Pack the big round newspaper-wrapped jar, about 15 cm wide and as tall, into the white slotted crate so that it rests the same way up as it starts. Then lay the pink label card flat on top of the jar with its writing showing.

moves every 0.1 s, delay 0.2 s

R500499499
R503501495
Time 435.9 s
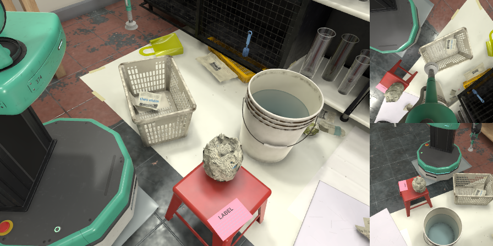C550 R456622454500600501503499600040e422503401

R509503487
R518507477
R526510467
R530512460
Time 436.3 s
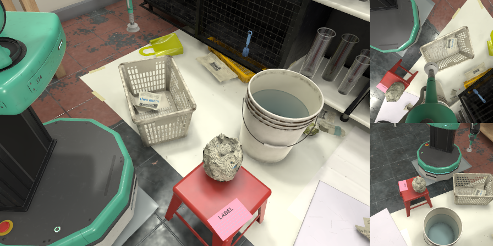C550 R458623451500600501503499600040e423503401

R533513457
R534514456
R534514456
R534513456
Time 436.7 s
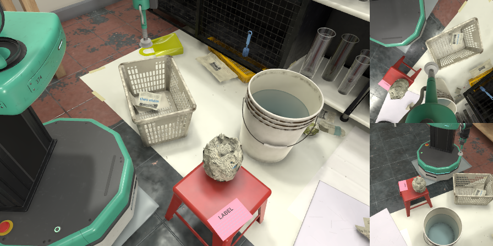C550 R471628434500600501503499600040e430504395

R534513457
R534513456
R533514456
R534514457
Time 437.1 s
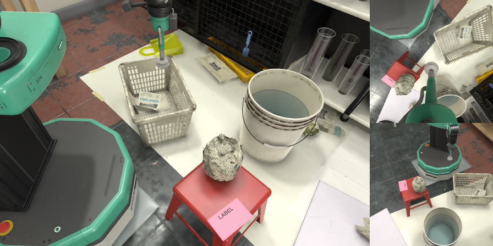C550 R486634416500600501503499600040e439506388

R534514457
R534513457
R534513456499500500500
R534513456
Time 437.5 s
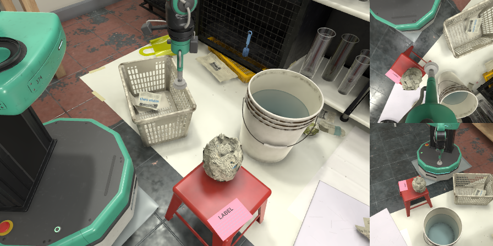C550 R500640397500600501503499600040e449512381

R534513456
R533514457
R533515457
R532517459
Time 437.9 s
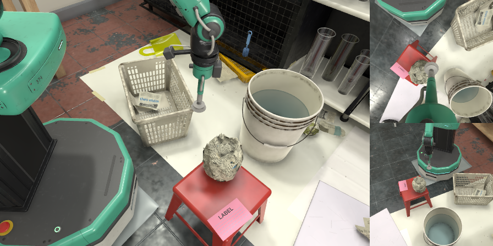C550 R514646379499600500503500600040e458520372

R529520463
R522520472
R514517481
R507511490
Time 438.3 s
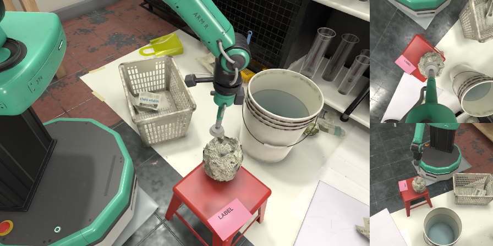C550 R527654362499600500503500600040e467532363

hold
hold
R499499500
hold
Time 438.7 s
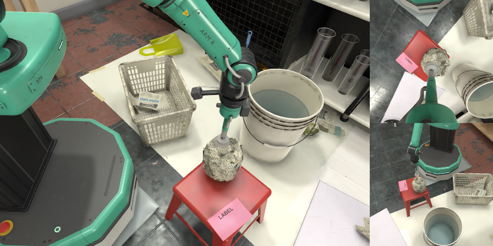C550 R530658358500600500503500600040e470538360

hold
hold
hold
R499498499
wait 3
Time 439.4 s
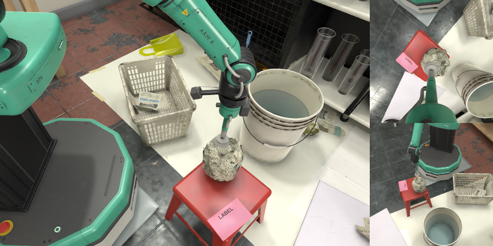C550 R530658358500600499503501600040e470538361

R504505503
R509511507
R511521509
R511527508
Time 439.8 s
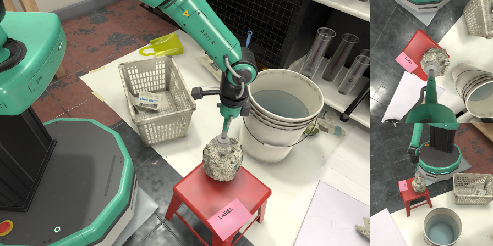C550 R531659359500600500503501600040e470539361

R506528505
R503523502
R500517500
R499513500
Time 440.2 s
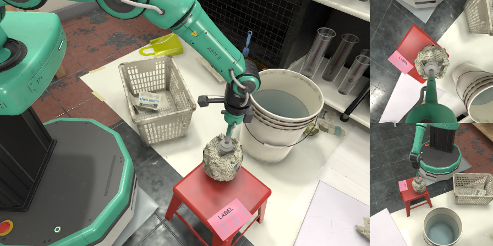C550 R535670362499600499503501600040e473551363

R499507500
hold
hold
R499501500500500500460
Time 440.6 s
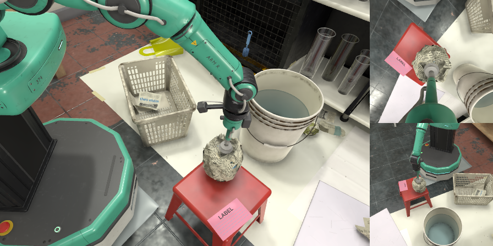C550 R535675362500600500503500600040e474555363

hold
hold
hold
hold
hold
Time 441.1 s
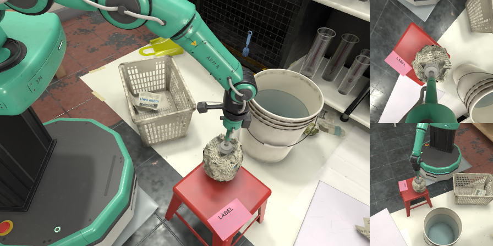C550 R535675362500600499503501600000e474555363

hold
hold
hold
hold
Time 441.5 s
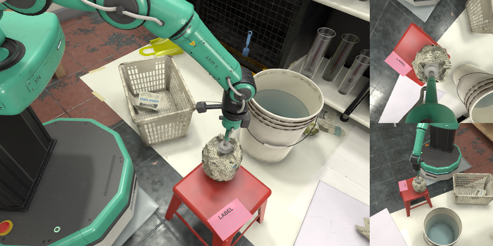C550 R534675362500600499503501600000e474556363

R503501499
hold
hold
hold
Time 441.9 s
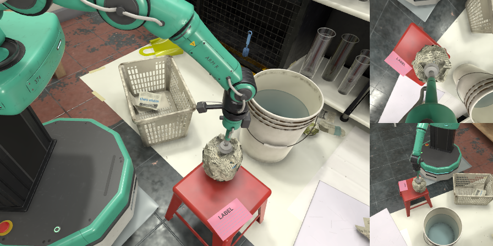C550 R535675362500600499503501600000e474556363

R501495499
R501488499
R502479500
R501475500
R501477500
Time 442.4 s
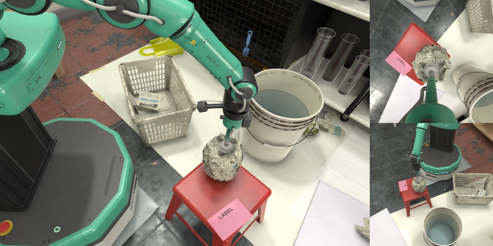C550 R535673362500600499503501600000e474555363

R500484499
R500492499
hold
R501499500
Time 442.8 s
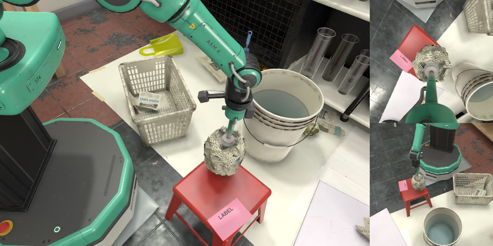C550 R535664362500600499503501600000e473548363

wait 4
R500500500
hold
hold
hold
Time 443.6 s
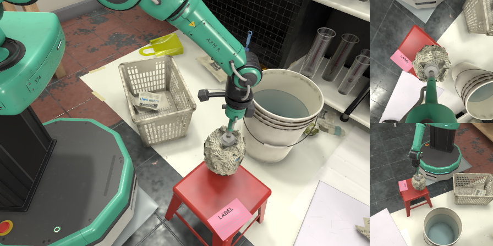C550 R535664362500600499503501600000e473547363

R496500507501497500500
R490500517501494500500
R483499529500491501500
R479498537500489501500
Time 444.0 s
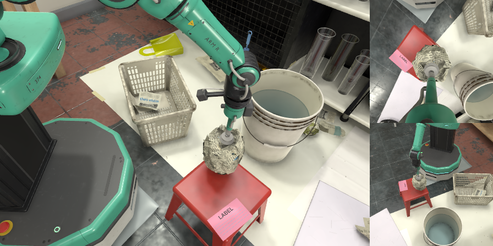C550 R534664364500600500500500600000e472547363

R474499543500486501500
R473499545500485500500
R473499546500485500500
R473500547501485501500
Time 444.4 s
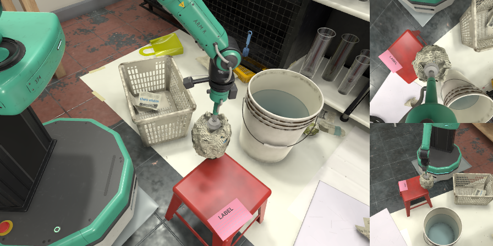C550 R524664381500600500483500599000e469541371

R473500547501485501500
R472499546500485501500
R473498546500485500500
R473499546501485501500
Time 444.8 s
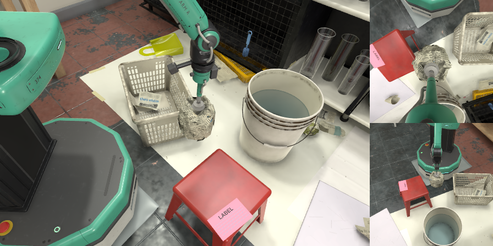C550 R513664401500600500462500592000e465536383

R473500546501485501500
R473499547500485501500
R473499547500485500500
R473499547501485500500
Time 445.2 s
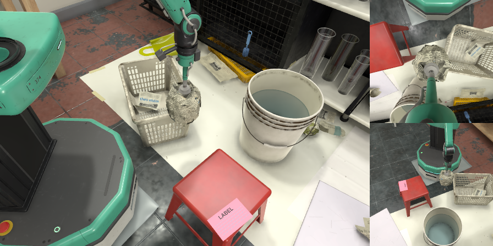C550 R501664420500600500442500582000e459535395

R473500546501485500500
R473499547501485500500
R473500547500485501500
R473502546500486501500
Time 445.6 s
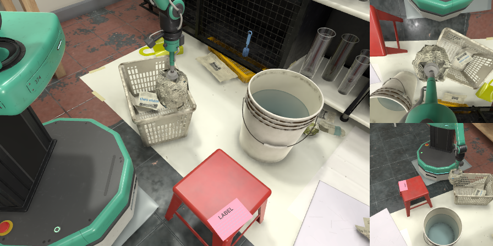C550 R490664441500600500426500567000e451535406

R474509546501487500500
R475516544501489500500
R478524537500492500500
R484528529501495500500
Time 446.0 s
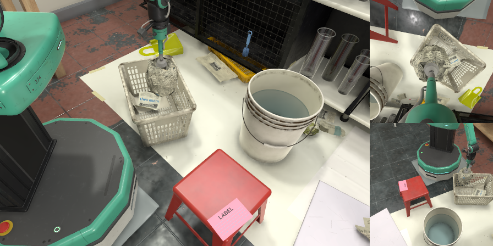C550 R478667460500600500414500551000e444540417

R489526519
R494518512
R497509506500500500500
hold
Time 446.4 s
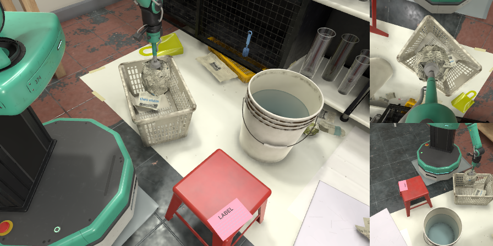C550 R472678471500600500411500546000e440553425

hold
hold
hold
hold
R501502500e500502500
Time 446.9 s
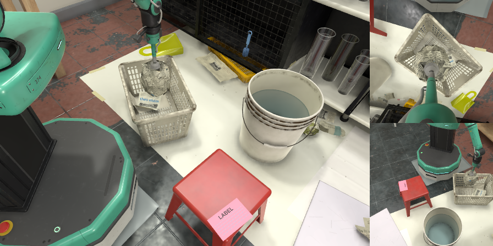C550 R471679472500600500411500545000e440556426

R501509500e500508500
R500516500e500515500
R500522500e500520500
R501523500e500522500
R501523500e500522500
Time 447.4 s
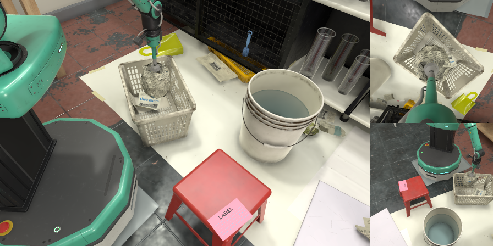C550 R471683472500600500411500545000e440559426

R501522500e500522500
R500521500e499521500
R500522500e499521500
R500521501e500520500
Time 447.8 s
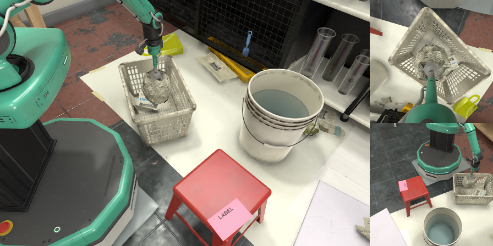C550 R471693472500600500411500545000e440570426

R500519500e500518500
R501515500e499515500
R501515500e500516499
R500518500e500518500
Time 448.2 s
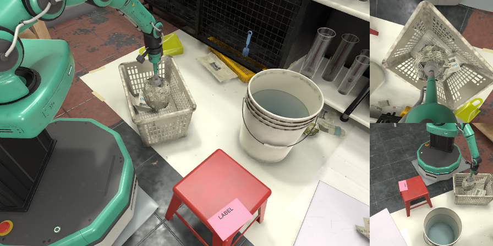C550 R471703472500600500411500545000e440579426

R500518500e499517500
R500516500e500516500
R501514500e499514499
R501509500e499509499
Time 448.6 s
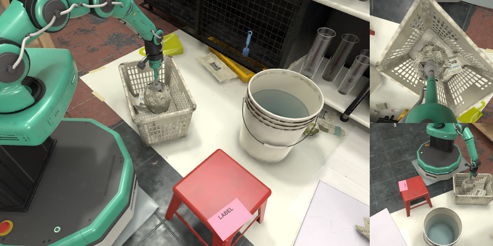C550 R471710472500600500411500546000e440586426

R501502501e499503499
Re500499500
hold
Re499499500
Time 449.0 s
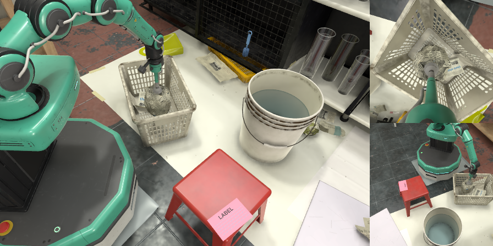C550 R471714472500600500411500545000e440591425

hold
hold
hold
hold
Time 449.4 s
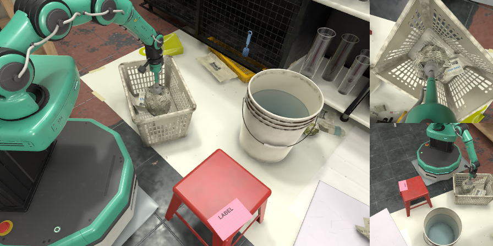C550 R471714472500600500411500545000e440591425

R500508500
R500518500
R500531499e504522507
R501538500
R500543499
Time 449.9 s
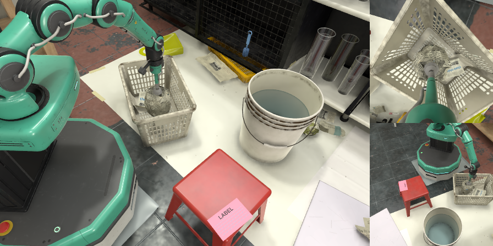C550 R471718472500600499411500545000e440594426

R500540500
R500531500
R500523500
R501515501
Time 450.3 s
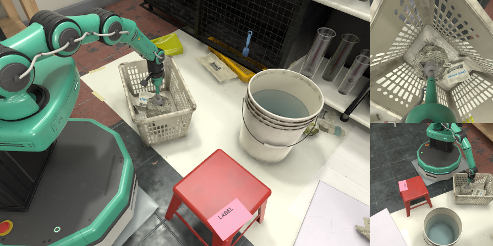C550 R471735472500600499411500546000e440610427

R500513500500500500530
R500507501
hold
R499503498
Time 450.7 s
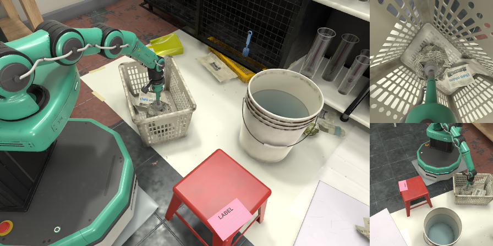C550 R471742473500600500411500546000e439619425

hold
hold
hold
R499491498
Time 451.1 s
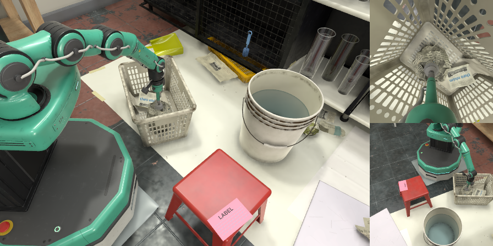C550 R471743473500600500411500545040e439620425

R499479499
R501462501
R501451501
R501444500
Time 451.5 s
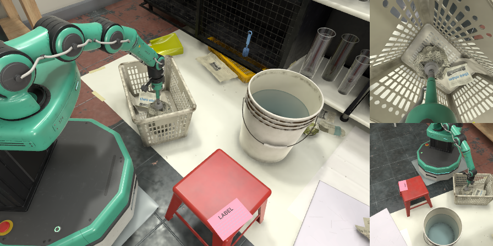C550 R471738472500600500411500546040e440615426

R500443498
R502442495500502500500
R504443490499504500500
R509448481499508501500
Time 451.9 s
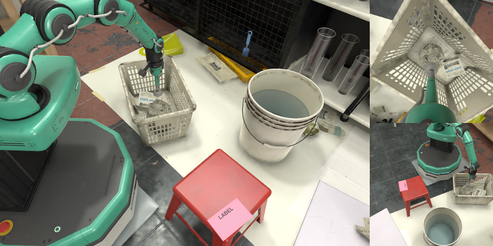C550 R472715472500600500411500546040e441592427

R513455471499511501500
R517467461499515501500
R520477456499518500500
R521489452499519500500
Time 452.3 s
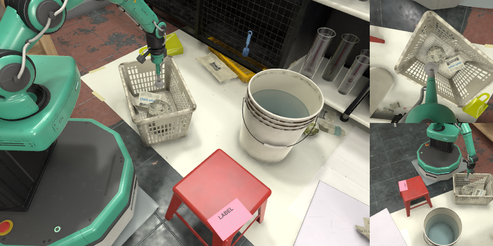C550 R476695462500600500418500557040e441571420

R522495452500519500500
R521499452500519500500
R522499452499519500500
R521499452499519500500
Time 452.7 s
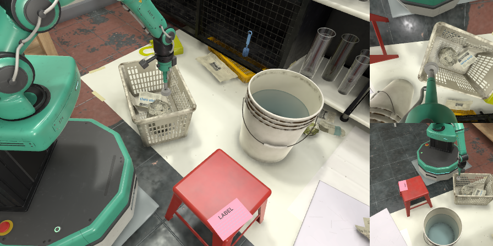C550 R485691442500600501436499577040e446561409

R521499452499519499500
R522499452500519499500
R522499452500519499500
R521500451499519500500
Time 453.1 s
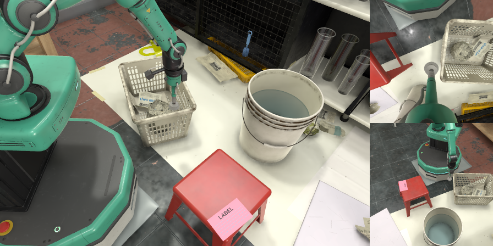C550 R494690422500600500460500592040e452559399

R522499452499519500500
R522499452499520500500
R522499452500520499500
R521499452500519499500
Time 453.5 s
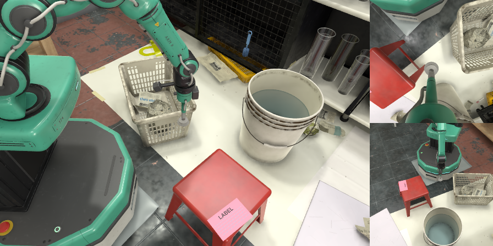C550 R503690402500600500487500599040e458558387

R521499452499519499500
R522499452499519500500
R522500452499519500500
R522499452500519499500
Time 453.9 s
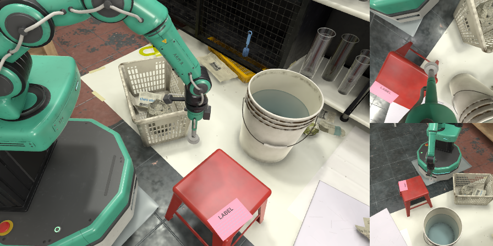C550 R512690381500600500516500599040e462559375

R521499452500519499500
R522499452499519499500
R523499452499519500500
R522500452500519500500
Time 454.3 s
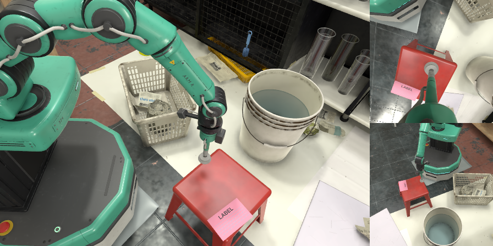C550 R521690361501600500542499591040e466563363

R522500452500519499500
R522501452499519499500
R523502451499519499500
R521508454500516499500
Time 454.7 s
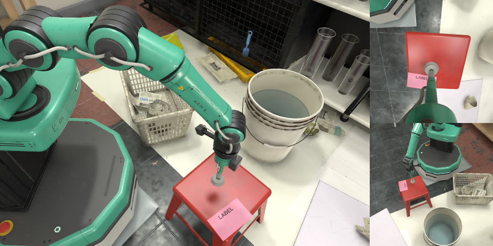C550 R530691340501600500566499575040e469570352

R519513458500513499500
R513516470499508500500
R508514482
R504509492
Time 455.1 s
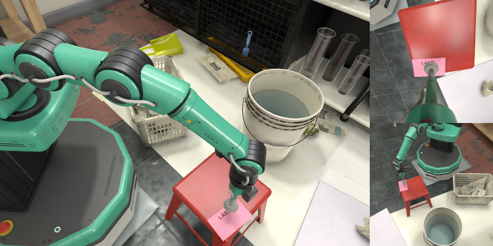C550 R539695322501600500581499559040e472584342

R501503497500500499500
hold
R500498500
hold
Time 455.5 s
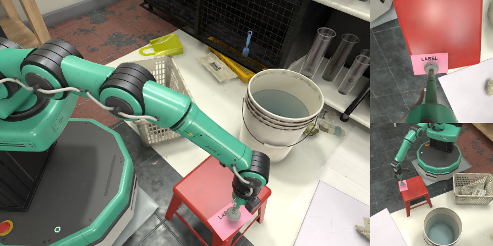C550 R540698319500600500581500558040e473592340

hold
hold
R499498500
hold
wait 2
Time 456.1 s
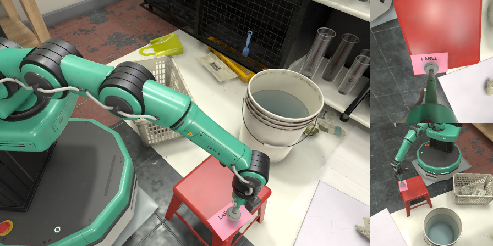C550 R540698319501600500581500558040e473591340

R498507500
R497515499
R496521499
R497520498
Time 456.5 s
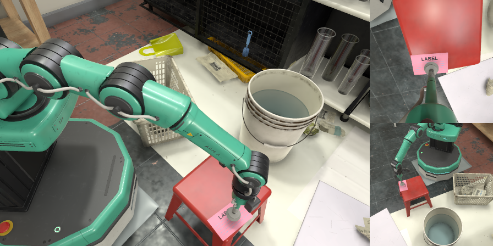C550 R539699319501600500581500558040e473592340

R498518499
R500513499
R500507500
hold
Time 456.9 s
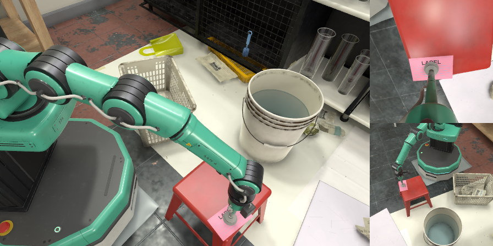C550 R539708318501600500581500558040e473598339

hold
R499500500500500500460
hold
hold
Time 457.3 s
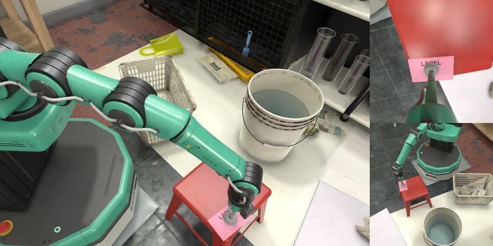C550 R539709318501600500581499558040e473600339

hold
hold
hold
hold
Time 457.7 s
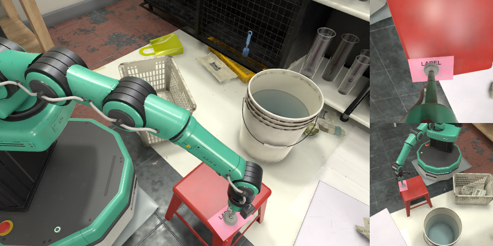C550 R539709318501600500581500558000e473600339

hold
R500493500
R500485500
R501474500
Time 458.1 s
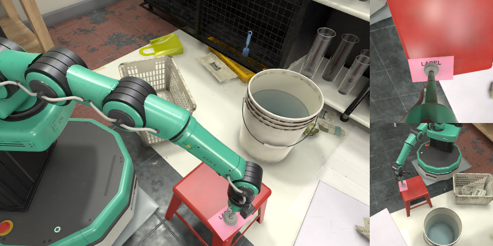C550 R538709318501600500581500558000e473600339

R500471500
R500474500
R499482500
R500490500
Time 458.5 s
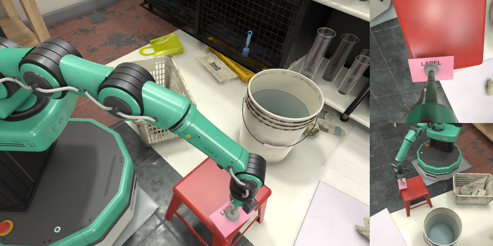C550 R539699318501600499581499558000e472592339

R500496499
hold
hold
R496499509500498500500
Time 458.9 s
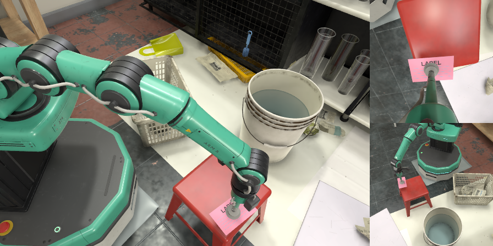C550 R539695318501600500581500558000e472588339

R491499519500496500500
R486499531500493500500
R482500540500490500500
R479499547500488500500
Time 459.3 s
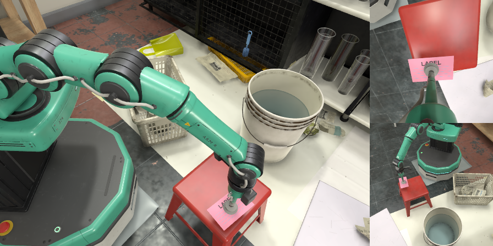C550 R536695323501600499579500561000e472585341

R477499550501488500500
R477499550501488500500
R477500550501488501500
R477499550500488501500
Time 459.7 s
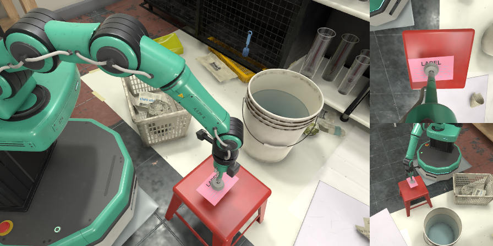C550 R528695343501600499568499574000e470574351

R477499550500488500500
R478499550501488500500
R478500550501488500500
R477500549501488501500
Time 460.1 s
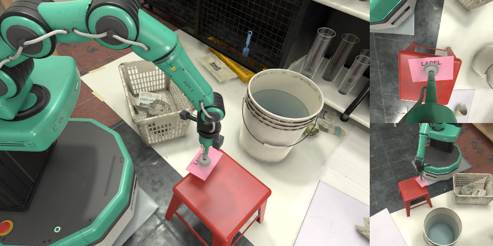C550 R519695365501600499554500584000e467566363

R478499549501488500500
R478499550501488500500
R478499550501488500500
R477500550501488501500
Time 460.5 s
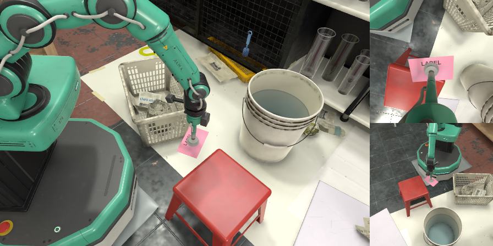C550 R509695386501600500538500593000e464563375

R477500550501488501500
R478500550500488500500
R478499549500488500500
R478499549501488500500
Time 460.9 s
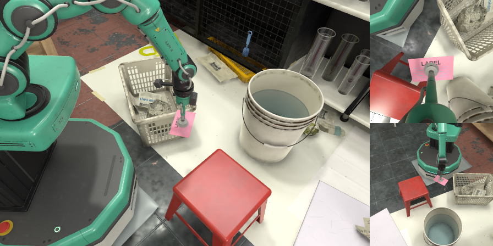C550 R500695408501600500521500598000e459562388

R478499550501488500500
R478500550501488500500
R478500550501488500500
R478500550501488501500
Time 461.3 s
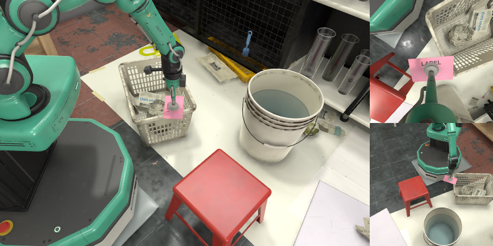C550 R491695429501600500503500600000e453562400

R479499550501488501500
R478500550501488500500
R479502550501488500500
R480511546500489500500
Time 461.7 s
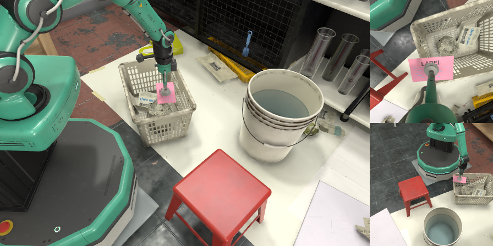C550 R482695451501600500486500599000e446566412

R482522542501490500500
R486533530501493500500
R492538518501496500500
R496534507501498500500
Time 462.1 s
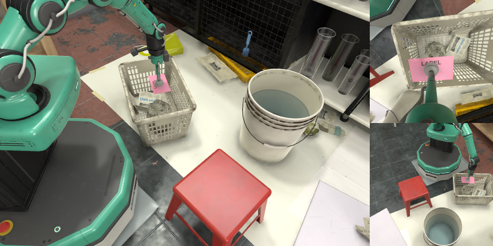C550 R474702470501600500471500596000e441576422

R499523503
R500511501
hold
hold
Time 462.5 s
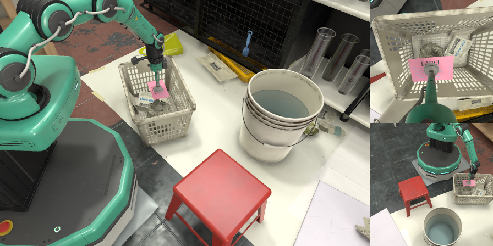C550 R472714473501600500468500595000e440589426

hold
R500508498
R499519498e502515503
R497533497
R497540498
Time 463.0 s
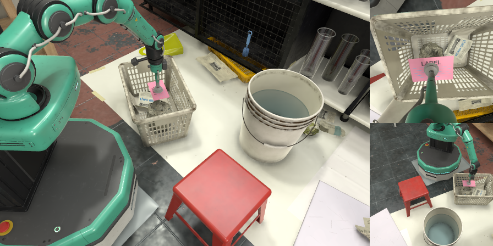C550 R472716473501600501468500595000e440591426

R497542497
R499537499501499499500
R499528499
R499519499
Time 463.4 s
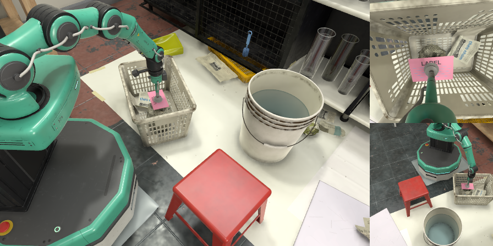C550 R471731472500600500468500595000e440605427

R501512501
R500511500500500500530
R500507499
hold
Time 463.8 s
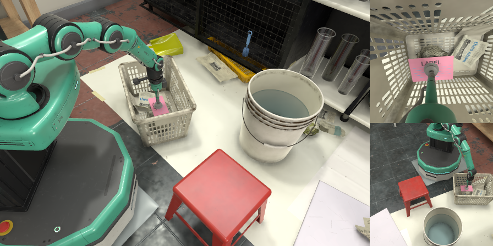C550 R471741472501600500468500595000e439615426

hold
R499501499
hold
hold
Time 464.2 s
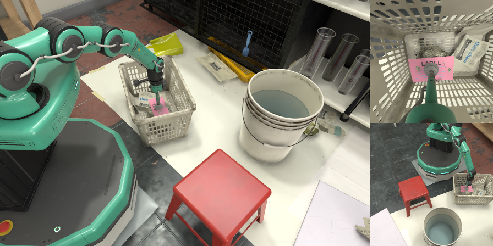C550 R471743472501600500468500595040e439617425

R499491499
R500481500
R500468501
R500459500
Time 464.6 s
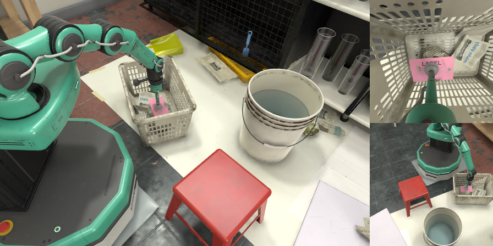C550 R471741472501600500468500595040e439616425

R501450501
R500446500
R500446500
R500451499
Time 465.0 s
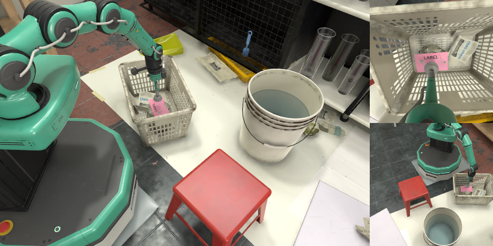C550 R471723472501600501468499595040e440598427

R500463499
R500475500
R499488500
R500495500
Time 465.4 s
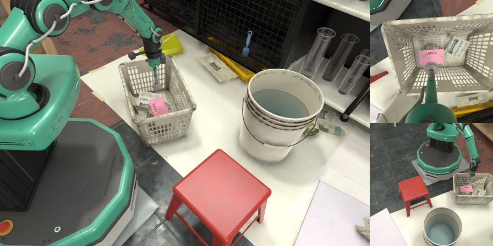C550 R471705472501600501468500595040e439580425

hold
hold
hold
hold
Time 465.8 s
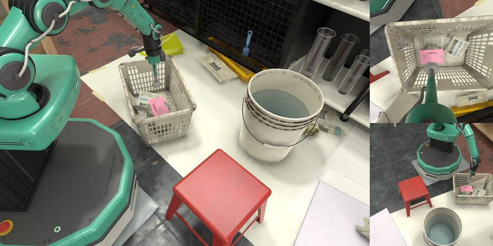C550 R471703472501600500468500595040e439578425

R500499500
hold
hold
hold
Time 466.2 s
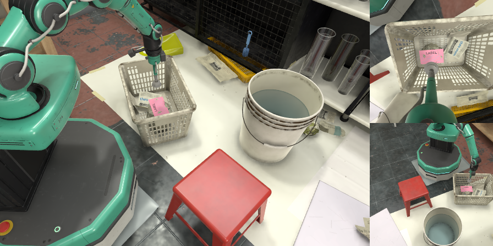C550 R471703472501600500468500595040e439578425

hold
hold
hold
hold
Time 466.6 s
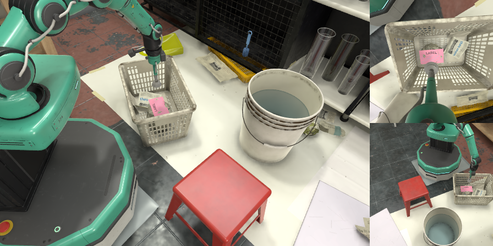C550 R471703472501600500468500595040e439578425

done
